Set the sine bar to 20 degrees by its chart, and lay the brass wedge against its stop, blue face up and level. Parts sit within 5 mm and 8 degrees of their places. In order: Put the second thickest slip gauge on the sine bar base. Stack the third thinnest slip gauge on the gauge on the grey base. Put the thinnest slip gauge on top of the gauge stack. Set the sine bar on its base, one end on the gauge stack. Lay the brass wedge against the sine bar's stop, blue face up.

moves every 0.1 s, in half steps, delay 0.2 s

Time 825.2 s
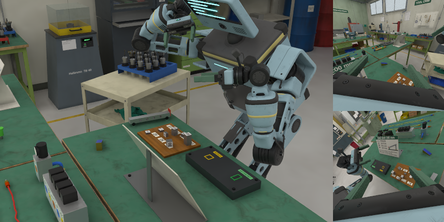C525 R509606637489554417408527530110e467621723 L524620570405513530532522592110e591688551

hold
B497498499
B489493497
B479486494
B468479491
B460473489
B454470488
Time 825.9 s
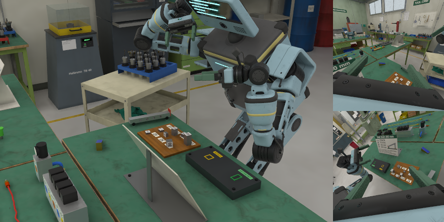C525 R511607642489555417409527531110e470621729 L525621575406513531533521592110e592688556

B452468487
B451468487
B454469487
B458473489
B465477490
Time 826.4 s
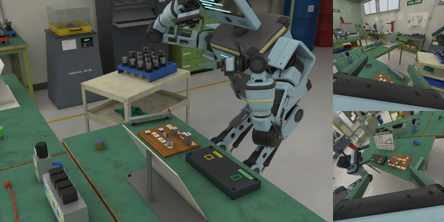C525 R523606678484554417410527535110e484621762 L534620610407513535537522590110e598688584

B474483493
B484489496
hold
hold
hold
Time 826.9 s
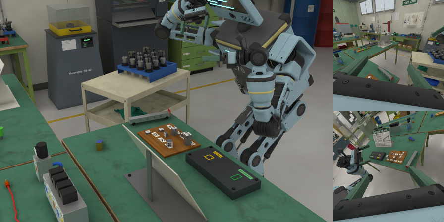C525 R530606697482554418411527538110e495621785 L539620629408513538540522589110e604688604

hold
hold
hold
hold
hold
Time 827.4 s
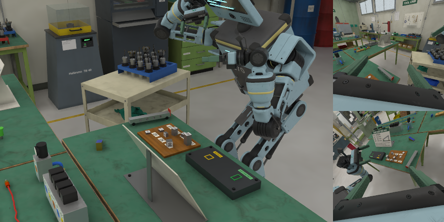C525 R530606696482554418411527538110e495621785 L539620628408513538540522589110e603688603

hold
L497502503501500497500
L489506506504500492500
L480508511505500490500e493488492
L475512515506500485500e494484487
L472518516508498480500e491480486
L466524518509496476500e489476485
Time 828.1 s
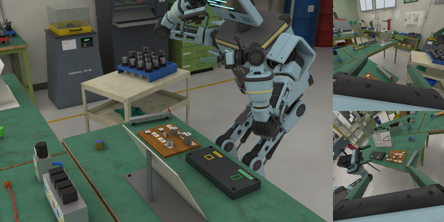C525 R530606696482554418411527538110e495621785 L536621630409517538541518590110e602687603

L461530522510492473500e485472482
L458536520509490470500e485470482
L458542518508486468500e485466480
L456548515507482466500e487464479
L456556508507478466500e487462479
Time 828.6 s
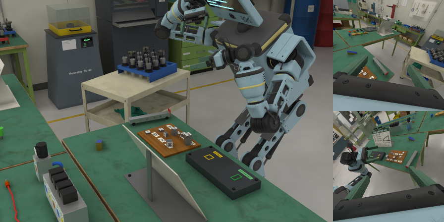C525 R530606696482554418411527538110e495621785 L526629635413534536538500592110e599680598

L458562501506474466500e489460479
L464566493504470467500e489460480
L467566484501464470500e491458480
L471568476499462473500e494458481
L476566466496460476500e494460483
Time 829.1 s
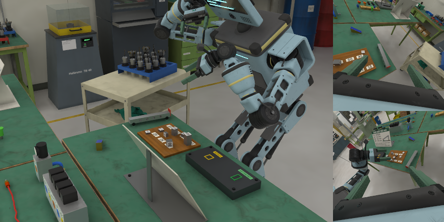C525 R530606696482554418411527538110e495621785 L516643637421557523518486597110e596670593

L482562458496460480500e497462484
L488558451494460483500e499464484
L491554448494460487500e499466485
L495546447491462492500e500470487
L497538448492466494500e502474489
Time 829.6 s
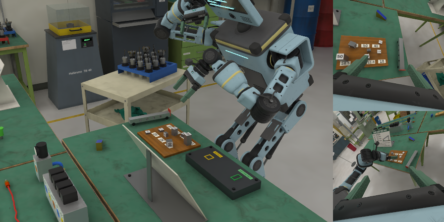C525 R530606696482554418411527538110e495621785 L509662626435575491474489596110e594659588

L500532451492470496500e501476491
L502524457493476498500e502480493
L504518467493482498500e503486495
L502510476496486499500e499490498
L502508487497492499500e499494498
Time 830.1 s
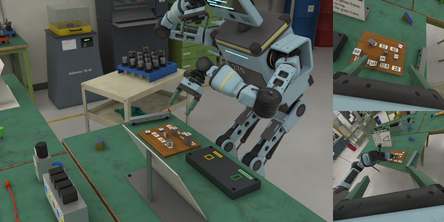C525 R530606696482554418411527538110e495621785 L508673613446577467445498584110e595652585

L500504494
hold
hold
L496512499500500500460
L492528496500500500460
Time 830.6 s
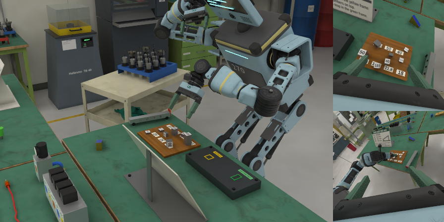C525 R530606696482554418411527538110e495621785 L509674609449577461440500580110e595651585

L489538493501500502460
L489544491503500501460
L487546492502500499464
L487546492
L487544494500498500500
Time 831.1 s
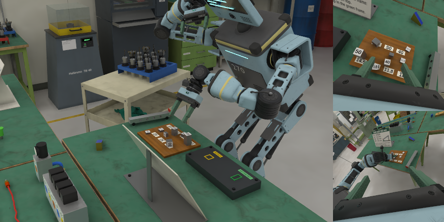C525 R530606696482554418411527538110e495621785 L506682608449577462440499580066e596654585

L489540493
L490532495
L494520496
L497510499
hold
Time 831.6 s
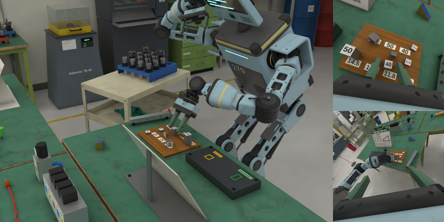C525 R530606696482554418411527538110e495621785 L503693606449577461439499579044e596659587

hold
L500500500500500500460
L500500500500500500460
L500500500500500500462
hold
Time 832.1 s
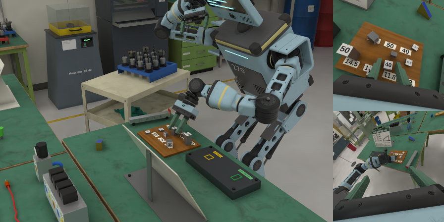C525 R530606696482554418411527538110e495621785 L503695606449577461439499579038e596660587

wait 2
L500496500
L500482500
L501462497
L506442492
L512430479500502500500e510462480
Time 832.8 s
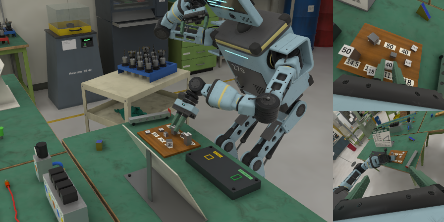C525 R530606696482554418411527538110e495621785 L503692605449577461439499579019e596659587

L521438457500504500500e530460469
L533456436500504500500
L543476420500506500500
L548492410500506500500
L550500405500506500500
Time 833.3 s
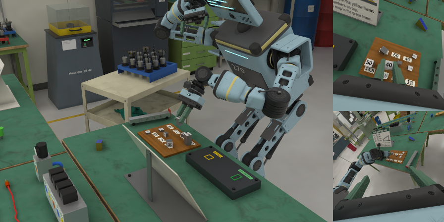C525 R530606696482554418411527537110e495621785 L508678597448577463441499580019e602651581

L548500406500506500500
L549500407500506500500
L551500407499506498500
L549500407497506499500e574478488
L546502413498506501500
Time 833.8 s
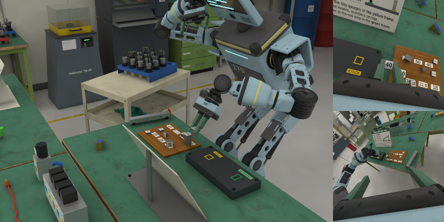C525 R530606696482554418411527537110e495621785 L523677569446577466446499584019e625648573

L537512428500506500500
L528528451
L514534472
L505532490
L501518497
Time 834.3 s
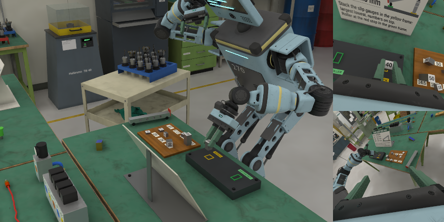C525 R530606696482554418411527538110e495621785 L533681550445577468450500587019e639645572

hold
hold
L501508502501502502500
L501516502503502501500
L502516499
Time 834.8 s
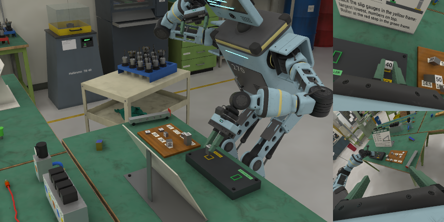C525 R530606696482554418411527538110e495621785 L533684549444577468450500587019e640646572

L500512500
L500510500
L500508500
hold
L501502502
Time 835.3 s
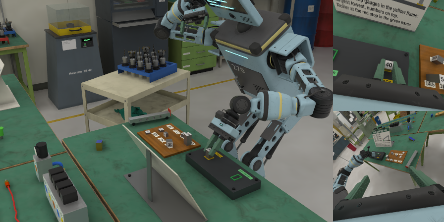C525 R530606696482554418411527538110e495621785 L533688549444577469451499587019e641647572

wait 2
L500502500502500499512
hold
L500502500500500500500
hold
L500498500500500500516
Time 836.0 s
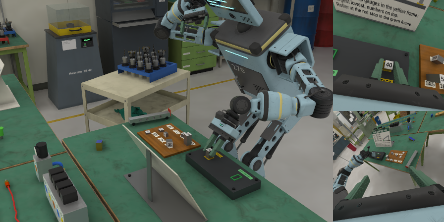C525 R530606696482554418411527538110e495621785 L534689549444577469451499587031e641647572

L505484503
L508466506
L512444511
L513430521500498500496
L503440541500496500500
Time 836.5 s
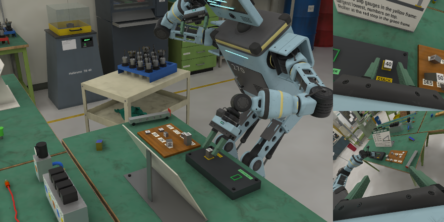C525 R530606696482554418411527538110e495621785 L534686550444577469451499587047e642646572

L488460559500492500500e478490497
L473482577500490500500
L462494589498490501500
L460498596498488501500
L459498596500488500500
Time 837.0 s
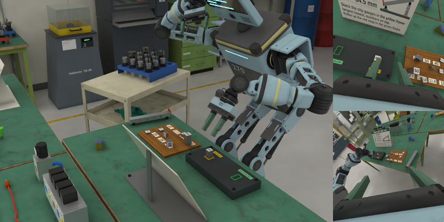C525 R530606696482554418411527538110e495621785 L533672563445577466446499584043e638643571

L459500596499488498500e409512518
L460502596499488498500e405512526
L463510591500488500500e413516529
L468526580500490500500e424520532
L476546559498494501500
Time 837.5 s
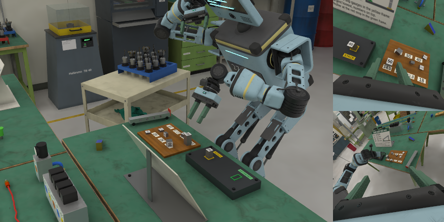C525 R530606696482554418411527538110e495621785 L522672589450577460437500578043e615648575

L485560537500496500500
L493556517
L497542505
L500524500
L500508500
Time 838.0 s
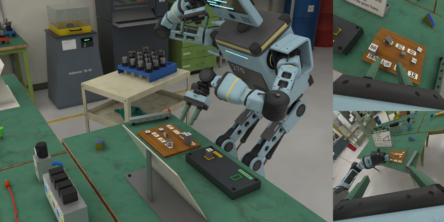C525 R530606696482554418411527538110e495621785 L516684603453577457432500574043e602655582

hold
hold
L497512497
L494528494500498500500
L491538492
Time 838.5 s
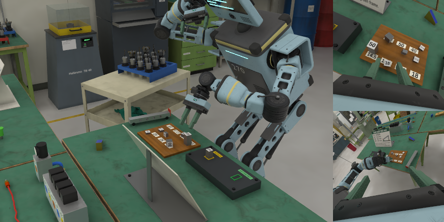C525 R530606696482554418411527538110e495621785 L516687603453577457433500574043e603656582

L489538493500498500500
L492530494
L496520495
L499512496
L499504498
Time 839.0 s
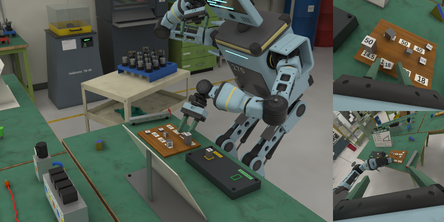C525 R530606696482554418411527538110e495621785 L514696601453577456431500573043e603660584

hold
hold
L500500500501500502460
L500500500501500502460
L500500500500500500463
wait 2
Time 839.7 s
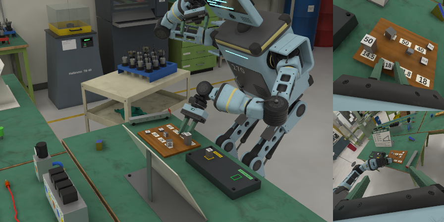C525 R530606696482554418411527538110e495621785 L513697601453577456431499573022e604661584

hold
L500490500
L500472500
L503448495e497470491
L506426487
L513420468500504500500
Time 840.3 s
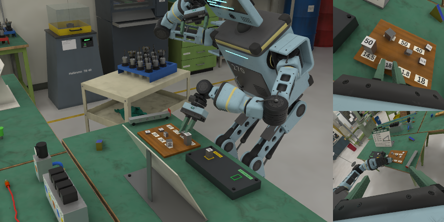C525 R530606696482554418411527538110e495621785 L513695601453577456432499573019e603660583

L521432442499508498500
L530452420499510498500
L534476408500512500500
L536490399500514500500
L539496396500514500500
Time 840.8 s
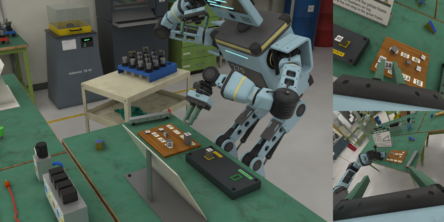C525 R530606696482554418411527538110e495621785 L517677592452577458435500576019e611650577

L539498398500512500500e581476483
L539498398500512500500
L534500408498512501500
L528506425498510501500
L519516449500508500500
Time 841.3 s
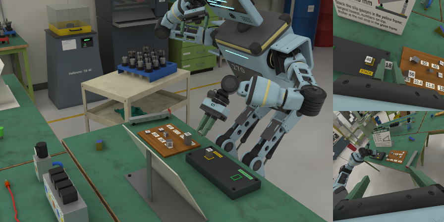C525 R530606696482554418411527537110e495621785 L528675564447577464444500583019e633644572

L512526473
L505524490
hold
L500502500
hold
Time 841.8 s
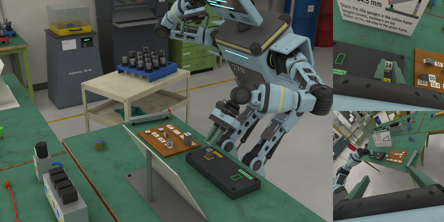C525 R530606696482554418411527538110e495621785 L534679549444576468450500587019e641644572

hold
L500506500
L498510501
L499512503
L501510502
L502508499
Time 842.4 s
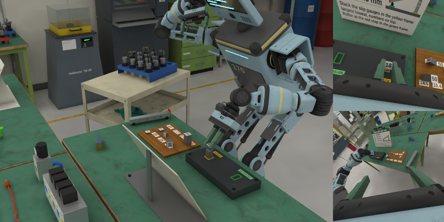C525 R530606696482554418411527538110e495621785 L533681549444576468450500587019e640645572

L502508499
hold
L500502500
L500502500502500499500
hold
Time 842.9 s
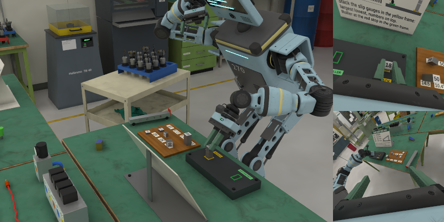C525 R530606696482554418411527538110e495621785 L534683549444576468450500587019e641645572

hold
L500502500500500500512
hold
hold
hold
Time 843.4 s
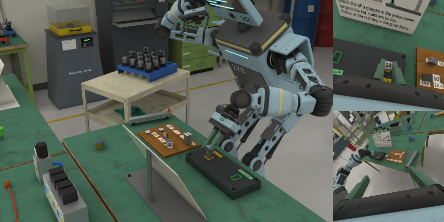C525 R530606696482554418411527538110e495621785 L534683549444576468450499587020e641645572

L500496500500500500517
L505482503
L508468506
L508456512500500500496
L501456521500502500500
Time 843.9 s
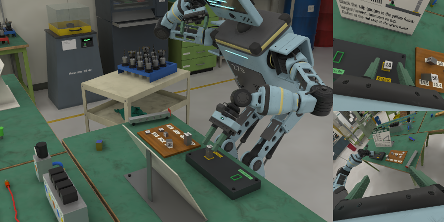C525 R530606696482554418411527538110e495621785 L534681550444577468450500587048e641645572

L480474534500504500500
L458496550500506500500e458504500
L439510563500508500500e442512503
L429516572500508500500e429518507
L424520576500508500500e420518512
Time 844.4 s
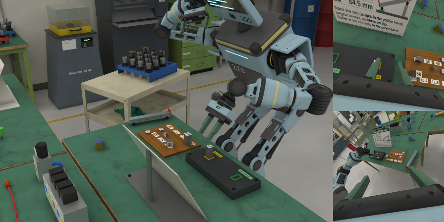C525 R530607696482554418411527538110e495621785 L529674559443576470453500588044e637644571

L424520576500508500500
L425520578498510501500
L424520576498510501500
L425520578500508500500
L425518578500508500500
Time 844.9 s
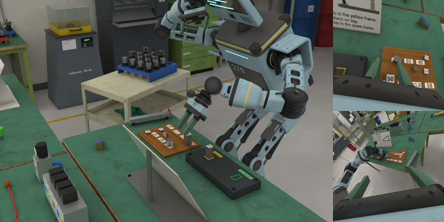C525 R530606696482554418411527538110e495621785 L508680580441576475461500592044e616649575

L424518576500510500500
L426518576500510500500e426504544
L428518575498508501500
L433516569498508501500
L450514553500506500500
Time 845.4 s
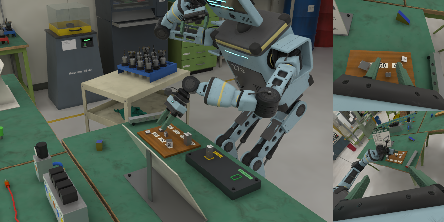C525 R530606696482554418411527538110e495621785 L489685598439577480468500595044e594653586

L467508532501504502500
L484504516
L496502506
hold
hold
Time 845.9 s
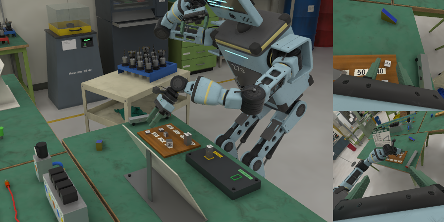C525 R530606696482554418411527538110e495621785 L477688611438577482473500596044e583654595

L496512499
L491526499
L489534499
L489536498
L491528497
L493518498
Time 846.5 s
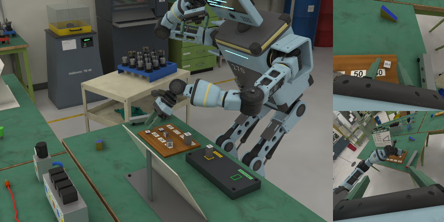C525 R530606696482554418411527538110e495621785 L475693611438577482473500596044e582656597

L496510501
L500504500
hold
hold
hold
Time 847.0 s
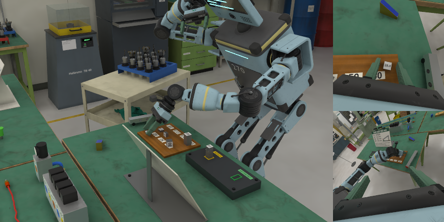C525 R530606696482554418411527538110e495621785 L473697610438576482473500596044e581657598

hold
L500500500502500499460
L500500500502500499460
L500500500500500500461
hold
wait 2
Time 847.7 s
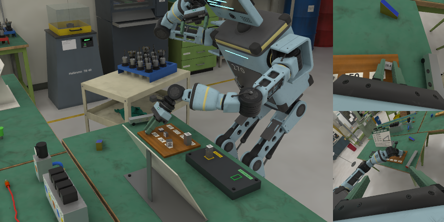C525 R530606696482554418411527538110e495621785 L473697610438577483473499596019e581657598

L500492500
L501476497
L512464485
L528464470500496500500
L547468452500494500500
L562472435500494500500
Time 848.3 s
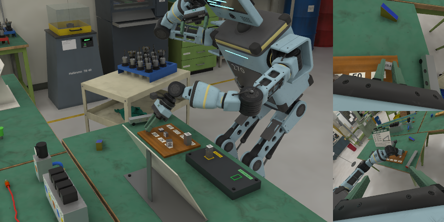C525 R530606696482554418411527538110e495621785 L474693609438577483473500596019e582656597

L573474423500492500500e569484443
L575476422500490500500
L574476424500490500500
L573478423499492498500
L575476422499492498500
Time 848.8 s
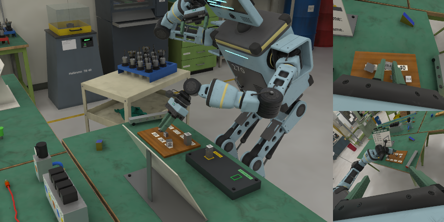C525 R530606696482554418411527537110e495622785 L492685592439576478466500594019e598652583

L575474422500492500500
L575476422502492499500
L573476423502490499500e573472478
L573476423500490500500
L573476423500492500500
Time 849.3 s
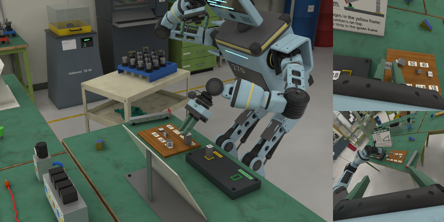C525 R530606696482554418411527537110e495621785 L513678570441577473458500591019e620648574

L567482431500492500500
L552490447500494500500
L535506465499496498500
L516520480
L506522492
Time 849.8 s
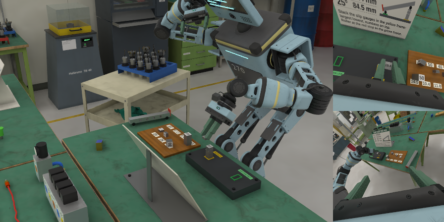C525 R530606696482554418411527537110e495621785 L530673553443576469452500588019e638643571

hold
hold
hold
L498506501501500502500
L498512501
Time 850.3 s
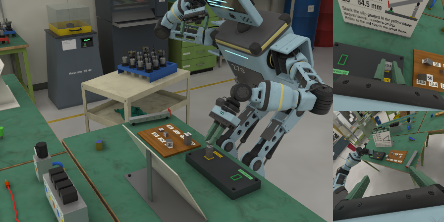C525 R530606696482554418411527538110e495621785 L534676549444577468451500587019e640643571

L500512500501498502500
L500510500
L501508502500500500500
L501508502
hold
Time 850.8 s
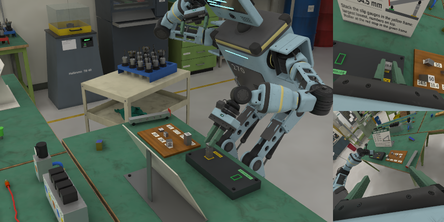C525 R530606696482554418411527538110e495621785 L533679549444576468450499587019e641644571

hold
L500500500
hold
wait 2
L500500500500500500512
hold
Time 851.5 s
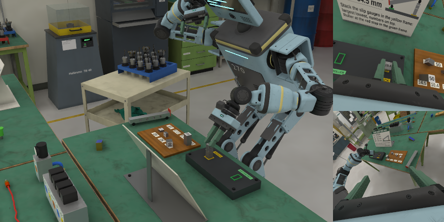C525 R530606696482554418411527538110e495621785 L533679549444576468450499587019e641644572

hold
hold
L500496500500500500517
L505484503
L509470508500500500506
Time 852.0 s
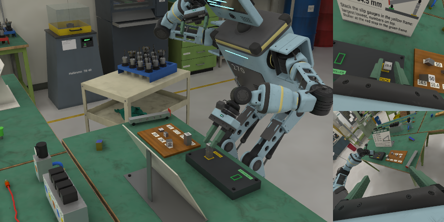C525 R530606696482554418411527538110e495621785 L533679549444576468450499587037e641644572

L506462519
L494468534501502497500
L476486553
L460502568501502497500
L452508582501504496500
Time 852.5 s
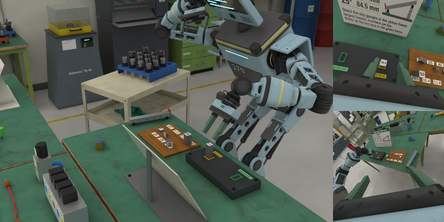C525 R530606696482554418411527538110e495621785 L533671555444577469451499587051e641642571

L447510587503504495500e429508507
L446510590503504495500
L446510590
L446512590501504497500
L447512587503504495500
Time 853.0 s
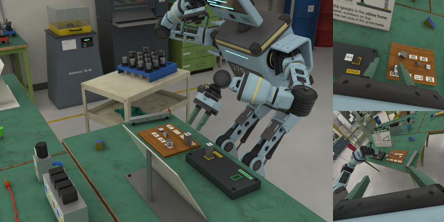C525 R530606696482554418411527538110e495621785 L519674578446580472454500589051e623645573

L448510589503504495500
L448510589501504496500
L447510587501504496500
L447510587501504497500e426500544
L448510589503504497500e426498550
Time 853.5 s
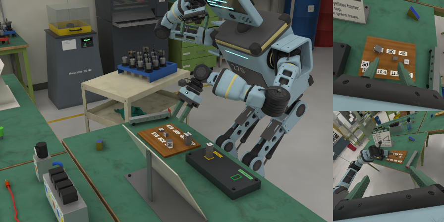C525 R530606696482554418411527538110e495621785 L505677602449582475457501590051e601649581

L448510589503504495500e428498556
L448510589501504496500
L448512589501504497500
L447512587503504497500
L450510582503504497500
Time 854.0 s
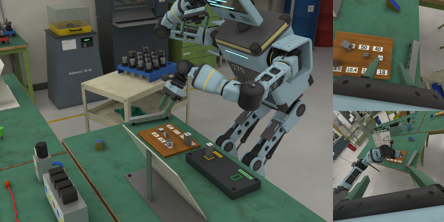C525 R530606696482554418411527538110e495621785 L491680624451585478460501592051e581649595

L459510571501504497500
L471514552
L484520529500502500500
L493522511
L497514503
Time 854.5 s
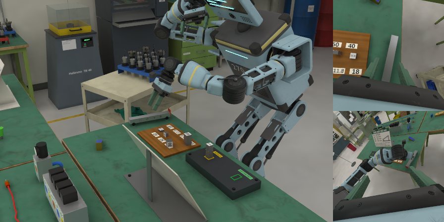C525 R530606696482554418411527538110e495621785 L478684645453586481463500593051e567649612

hold
hold
hold
L499512498
L495524497
L493534498
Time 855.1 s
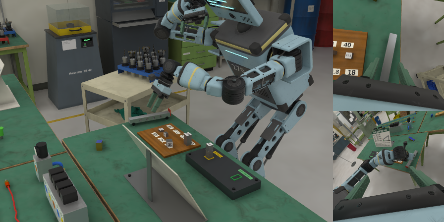C525 R530606696482554418411527538110e495621785 L478686646453586481463500593051e567650614

L493536498501500497500
L492536496
L493534498
L494528500
L496518499
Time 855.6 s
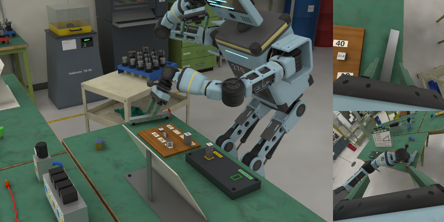C525 R530606696482554418411527538110e495621785 L476695645454587482463500593051e567654616

L497508499
hold
hold
L500498500500500500460
L500500500500500500460
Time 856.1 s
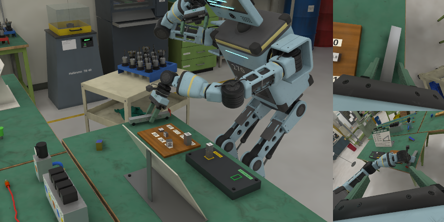C525 R530606696482554418411527538110e495621785 L475699645454587482463500593051e567656617

L500500500501500502460
L500500500500500500470
hold
hold
L500498500500500500500
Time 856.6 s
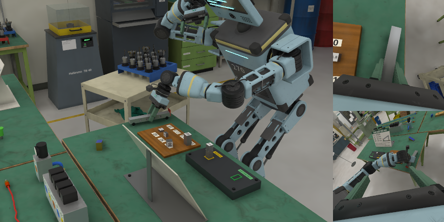C525 R530606696482554418411527538110e495621785 L475699645454587482463500593026e567656616

L500488500
L503474501
L508450506
L516430511
L534414518499500503500
L544408523
L544418523
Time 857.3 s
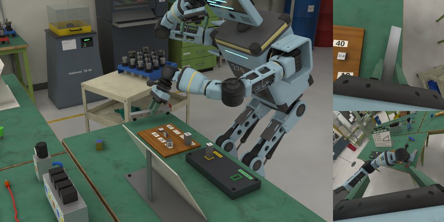C525 R529606696482554418411527538110e495621785 L477691646454587482463500593026e567652615

L536434519
L525450513
L515464508
L510480505
L505488503
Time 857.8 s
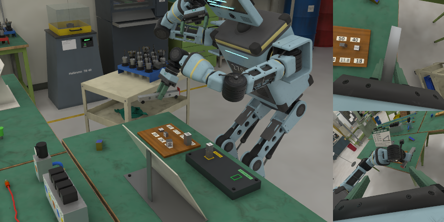C525 R530606696482554418411527537110e495621785 L487673651454587482464500593026e567645612

hold
hold
hold
B502502501
B504506504
B507511507
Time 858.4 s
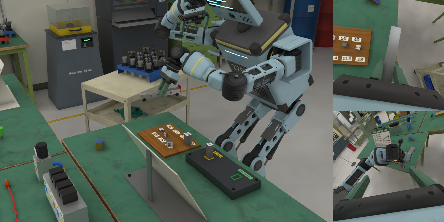C525 R530606696482554418411527538110e495621785 L488671652454587482463500593026e567645611

B511515510
B514519513
B516522516
B518525518
B520529519
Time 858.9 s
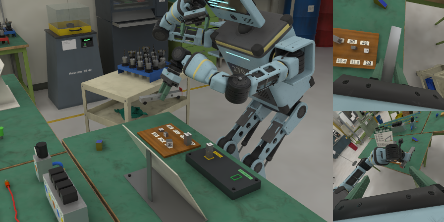C525 R529606686484554417410527535110e493621773 L489671640454587480461500592026e569645602

B522532521
B523534523
B524536524
B525537525
B526537525
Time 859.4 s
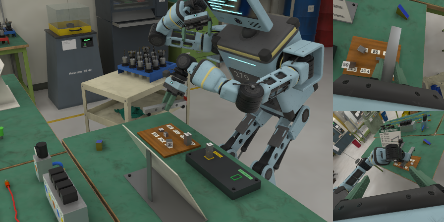C525 R531606659491554416408527528110e487621743 L494671610456587477454500589026e577645578

B527538526
L501494502 B526538526
B526537525
B525536524
B524534523
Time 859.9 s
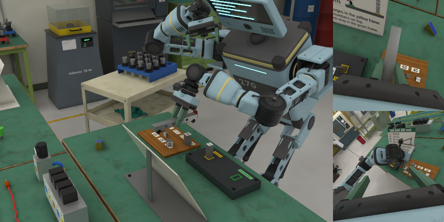C525 R535607628498554416406527520110e484621705 L502671576458587473446500584026e589645549

L501494502498498501500 B522532522
B520529520
L503492503 B518526518
B516523516
B514520513
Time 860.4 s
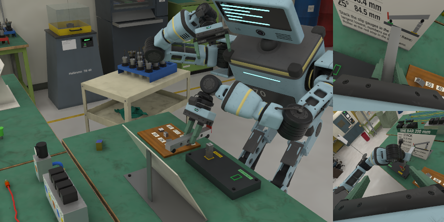C525 R542607594506554416404527510110e484621670 L515672540461587469437500578026e602645525

B511516510
B508511508
B505507505
hold
hold
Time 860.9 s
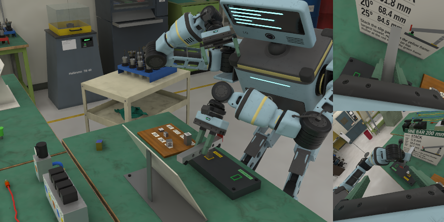C525 R547607579510554417404527506110e485621651 L522672524463587467434500575026e611645511

hold
L504494505499508503500
L508496504499518504500
L512496504502526506500
L513494508503532508500
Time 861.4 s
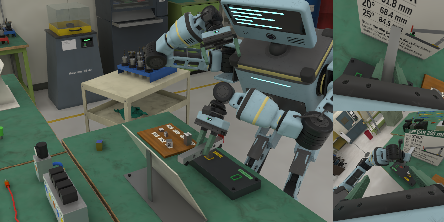C525 R547606578511554417404527506110e486621650 L523671523462586467436500577026e612645510

L511496509501534508500
L511496509500534506500
L511496509502534506500
L513494508503534508500
L513496508501534508500
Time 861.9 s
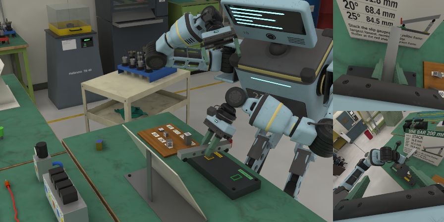C525 R548606578511554417404527506110e486621650 L526672524449584482461496592026e621648504

L514496510501534508500
L514496510503532508500
L515496508503532508500
L515496508501534508500
L515494508501534508500
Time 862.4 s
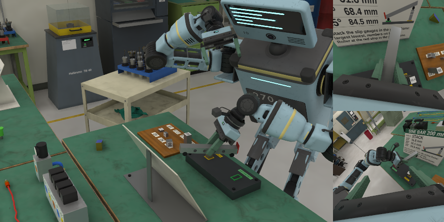C525 R548606578511554417404527506110e486621650 L529672526440580502493493599026e631652500

L516496509503532508500
L516496509503532508500
L516494509501534508500
L515496508501534508500
L517498507502534506500
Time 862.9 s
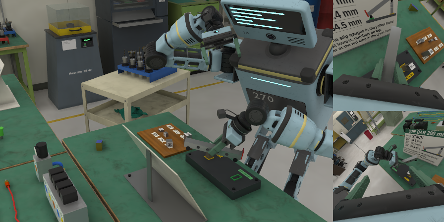C525 R548606578511554417404527506110e486621650 L533673529438575523526492596026e638655499

L518496509503534508500
L518494509501532508500
L520496508501532508500
L517494507503534508500
L519496506503534508500
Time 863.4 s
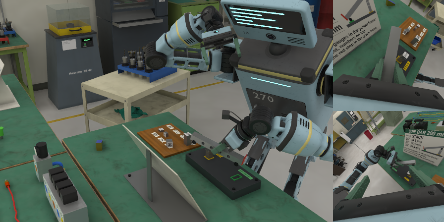C525 R548606578511554417404527506110e486621650 L537673531443571541553494584026e641658499

L518496509503534508500
L520498508500532506500
L517506507500530506500
L516514503502526506500
L509518503501516504500
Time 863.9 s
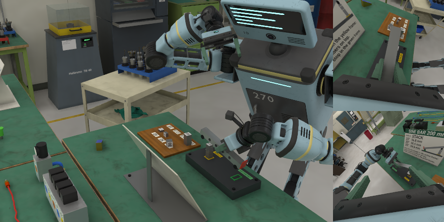C525 R548606578511554417404527506110e486621650 L542673533456567560580498560026e639660500

L504516501501506502500
L503510501
hold
hold
hold
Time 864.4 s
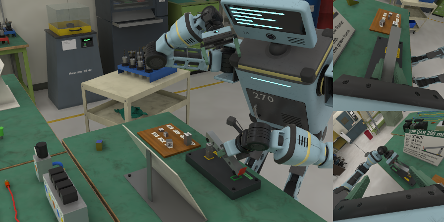C525 R548606578511554417404527506110e486621650 L544679534462565566587500549026e639663501

hold
hold
L501492497503500501500
hold
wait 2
L501502502
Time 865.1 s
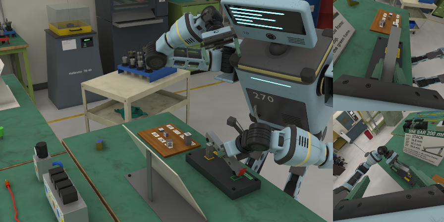C525 R548606578511554417404527506110e486621650 L544679533462565566587500549026e639663501

L499508503
L499510503
L500506500
L502504499
L502502499
hold
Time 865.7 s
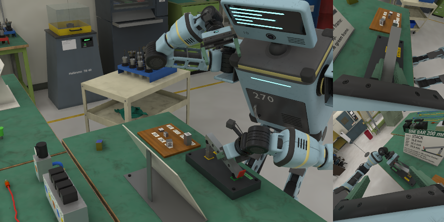C525 R548606578511554417404527506110e486621650 L544681534462565566587500549026e639664502

hold
hold
L500500500499502498512
hold
hold
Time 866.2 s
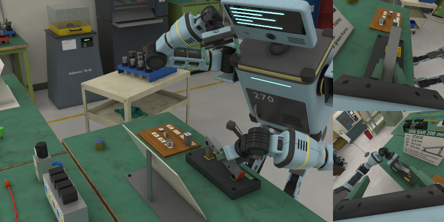C525 R548606578511554417404527506110e486621650 L544682534462564567587500549026e639665502

hold
L503496497500500500516
L504482492
L508462487
L513446483
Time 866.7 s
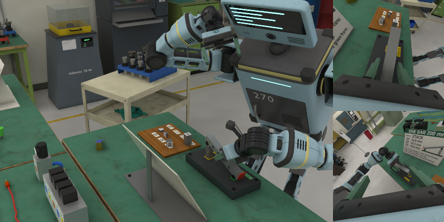C525 R548606578511554417404527506110e486621650 L544682534463565567587500549045e639664502

L526442489
L542450505
L558460521
L572464533
L580466538500500500500
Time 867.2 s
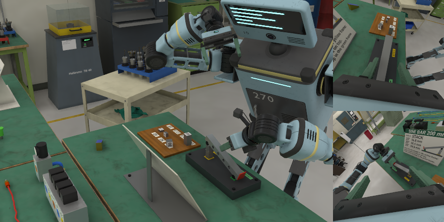C525 R548606578511554417404527506110e486621650 L550669532463565567587500549054e643659498

L583466540e569486485
L581468540e566486488
L577470540
L563476531
L545482521
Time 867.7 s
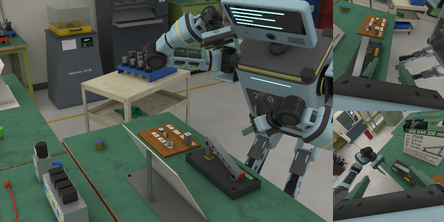C525 R548606578511554417404527506110e486622650 L569660541462565566587501549054e660656495

L525488513
L510496505
hold
L500500500
hold
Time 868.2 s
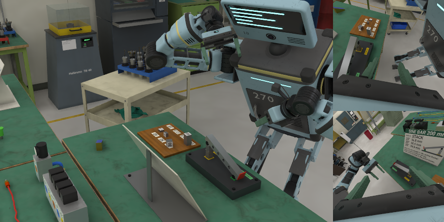C525 R548606578511554417404527506110e486621650 L582655548463565566587500549054e668655494

hold
R499498496499500498500
R494494489497502497500
R488490483492504496500e498506507
R483486476489506493500e499504511
R478482472489508491500e498506511
R470478466486510490500e499508509
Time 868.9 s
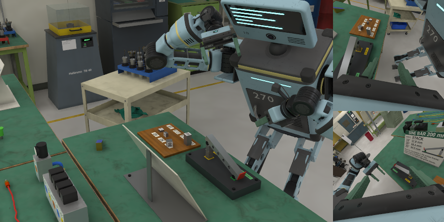C525 R546605576510552415405529506110e485622650 L582655548463565567587500549054e668655494

R462476462482512489500e498514513
R454474458480512490500e498516513
R447472455478514491500e499512515
R438472453476516491500e499514515
R430472454473516494500e499516522
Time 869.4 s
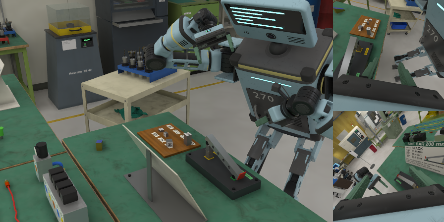C525 R537599566506538408409539510110e485625653 L582655548463565566587500549054e668654494

R420476457472518497500e499518523
R413478460473518501500e499518523
R408482464472518505500e501520521
R403490469472520510500e501520527
R401500476475518513500e503518527
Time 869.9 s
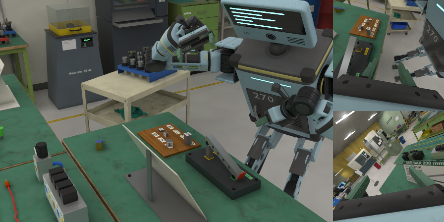C525 R520593555494517402412546513110e485629659 L582655548463565566587500549054e668655494

R403504482477516518500e503520527
R407516487480516523500e503520528
R413528491486512526500e504520530
R419538498489510531500e505518534
R428552499495506535500e506516530
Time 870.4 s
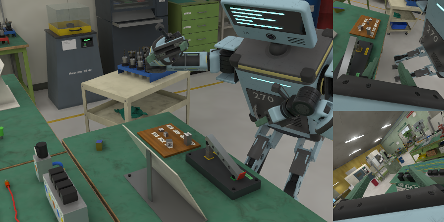C525 R494592547478492403409538517110e485634666 L582655548463565566587500549054e668655494

R435560501500502538500e506514532
R438572504506500536500e506514525
R441576507510496535500e506512525
R442572509513490533500
R439566512516488528500
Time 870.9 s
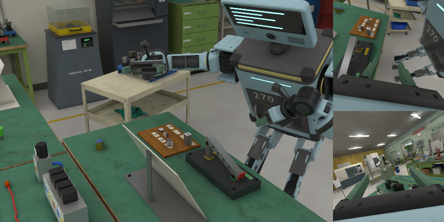C525 R472609547479480404402505520110e487638674 L582655548463565566587500549054e668655494

R438558517517488520500e501504504
R437558521520488514500e500500500
R437560526522488509500e498498494
R439564531525490506500e497500492
R441574537531492504500e498500494
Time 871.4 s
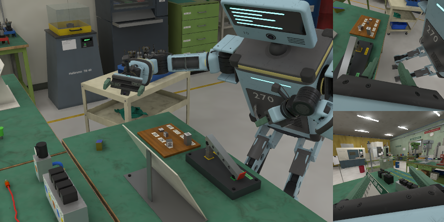C525 R455627551494492401402480508110e488640676 L582655548463565566587500549054e668655494

R443580544532494502500e499502496
R447580550533496497500e498502494
R451580555534498495500e498502494
R455576560533498493500e498500494
R462574561533500491500e499500496
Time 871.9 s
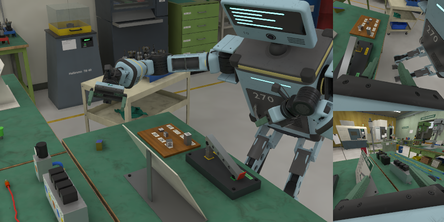C525 R439648562502520402403478494110e487640675 L582655548463565566587500549054e668655494

R468566561532502489500e499500498
R472562560530502490500
R477554556526502489500
R482546553522502490500
R486538547520504491500
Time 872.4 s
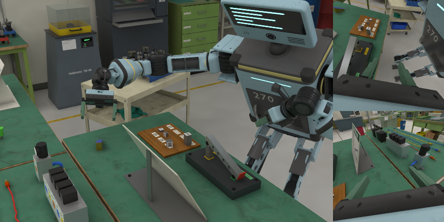C525 R428667580504549413401489489110e487641674 L582655548463565566587500549054e668655494

R490532539516504492500
R491522530513502494500
R494516521509500495500e500504494
R498508511506500498500e501508497
R499504504e500504500
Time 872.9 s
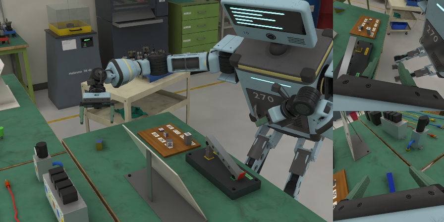C525 R425676591506562422400498490110e487640674 L582655548463565566587500549054e668655494

hold
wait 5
R499500498
hold
hold
hold
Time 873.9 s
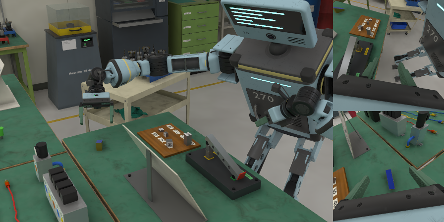C525 R424678593507564424400500491110e487641673 L582655548463565566587500549054e668655494

R503516497500500500460
R504534494500500500460
R506548494500500500460
R506556492500500500460
R506558487500500500465
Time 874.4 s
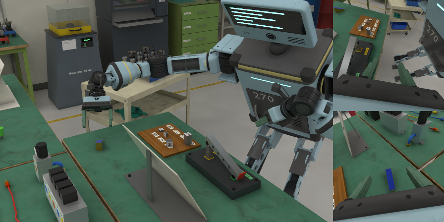C525 R425681593507564424400500490096e487642673 L582655548463565566587500549054e668655494

R506554485
R503548484
R501542485
R501532485
R501522491
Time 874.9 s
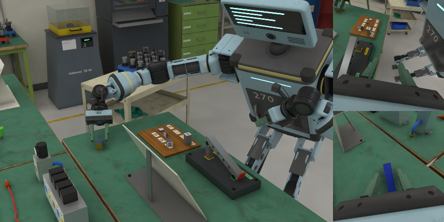C525 R426697589507564424400500490047e488648670 L582655548463565566587500549054e668655494

R501510496
hold
hold
R500500500502500499460
R500500500502500499460
R500500500500500500460
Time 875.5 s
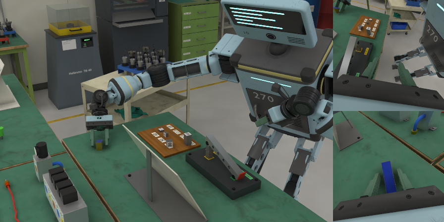C525 R427701587507564424400500490047e488651667 L582655548463565566587500549054e668655494

hold
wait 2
R500498500
R500482500
R500460500
R500424500
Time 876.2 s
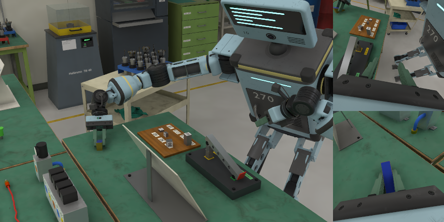C525 R427701587507565424400500490023e488651667 L582655548463565566587500549054e668655494

R504400499
R513390496
R527396487500498500500
R551418475502494499500
R572442463504492501500e501470521
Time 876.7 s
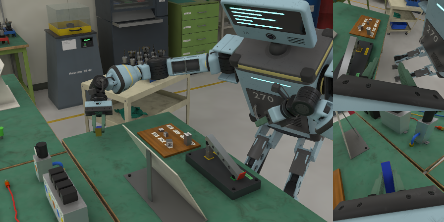C525 R428682587507565425400500491023e487643672 L582655548463565567587500549054e668655494

R588470454505490503500
R597486450505490503500
R599498450507490502500
R599498450507490502500
R599498450507490502500
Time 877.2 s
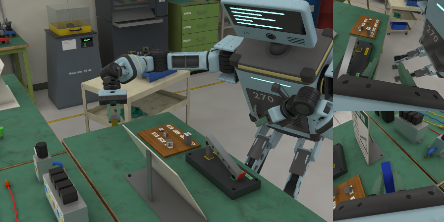C525 R447669576511569428401499484023e487637677 L582655548463565567587500549054e668655494

R599498450507490502500
R598498448506490500500
R598498448506490500500e492490465
R599498450507490502500
R600498452507490502500
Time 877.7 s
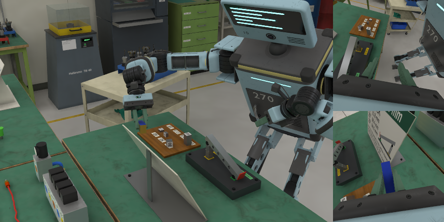C525 R474670563516574435403498475023e486637672 L582655548463565566587500549054e668655494

R599498450507490502500
R599500450507490502500
R599498450507490502500
R598498452507490502500
R600498452507490502500e509488419
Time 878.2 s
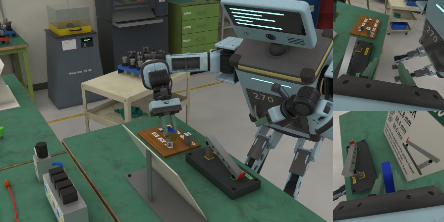C525 R499670550519579441406498467023e485635657 L582655548463565566587500549054e668655494

R599498450507490502500e514484415
R597498450507490502500e519486413
R598500452507490502500e526490409
R597496450505490503500e531486411
R592500454507490502500
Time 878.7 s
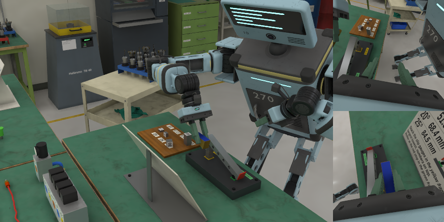C525 R528670535523583450409499458023e488632634 L582655547463565566587500549054e668655494

R576510462504492501500
R554524473503496501500
R529532486
R511530496
R500518500
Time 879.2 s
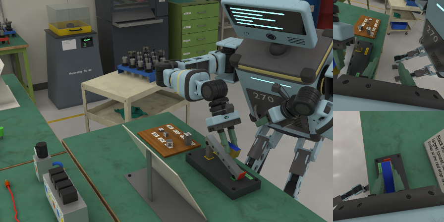C525 R549673524524586456413499451023e497631613 L582655547463565566587500549054e668655494

hold
R498496501500498500500
hold
hold
R504506492500502500500
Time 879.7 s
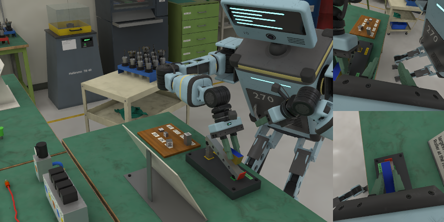C525 R551678523524586456413499450023e498634612 L582655547463565566587500549054e668655494

R505514484
R508518478
R506518479
R505516484
R502510489
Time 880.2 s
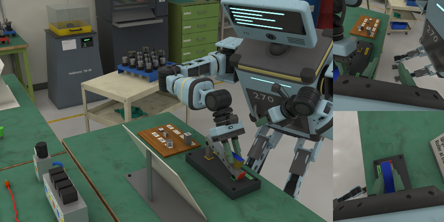C525 R552681520524587456413499451023e500635609 L582655547463565566587500549054e668655494

R504506494
R503504497
R501502497
hold
hold
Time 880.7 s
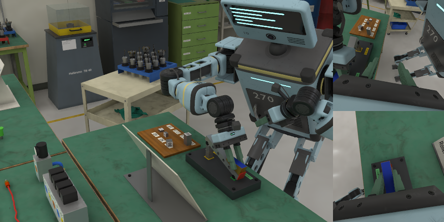C525 R554685517524587456413499451023e502637607 L582655547463565566587500549054e668655494

hold
R498502501500502500512
hold
R501502502
hold
R500492500502500499516
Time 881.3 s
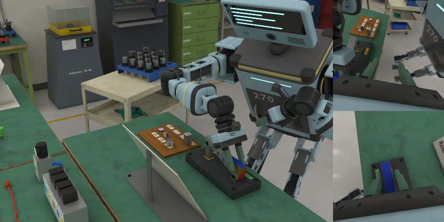C525 R553685516524587456413499452035e502637607 L582655548463565566587500549054e668655494

R499476503
R499454504
R499434509
R500422519500498500529
R503420535e486452522
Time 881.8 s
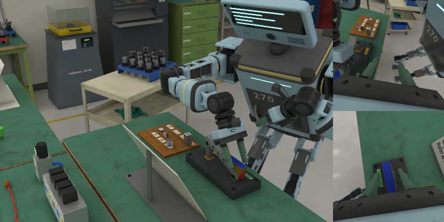C525 R553680517524587457413500452051e502635607 L582655547463565567587500549054e668655494

R508424550
R510434562
R512448559
R508464544
R504480524
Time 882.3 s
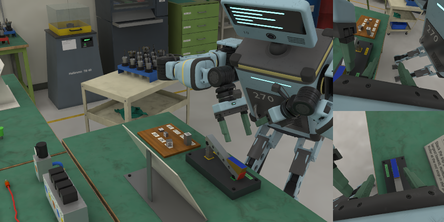C525 R555659528524587456413500451080e497623613 L582655548463565567587500549054e668655494

R501494510
hold
hold
hold
hold
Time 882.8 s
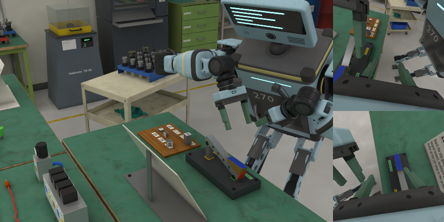C525 R556654534524587457413500451080e496620617 L582655547463565566587500549054e668655494

hold
hold
hold
hold
hold
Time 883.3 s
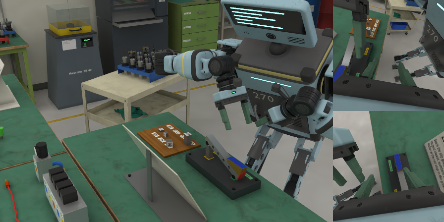C525 R556654534524587457413500451080e496621617 L582655548463565566587500549054e668655494

hold
hold
hold
hold
hold
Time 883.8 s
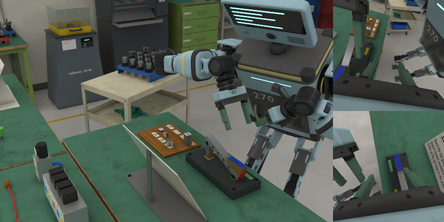C525 R556654534524587457413500451080e496621617 L582655548463565566587500549054e668655494

done
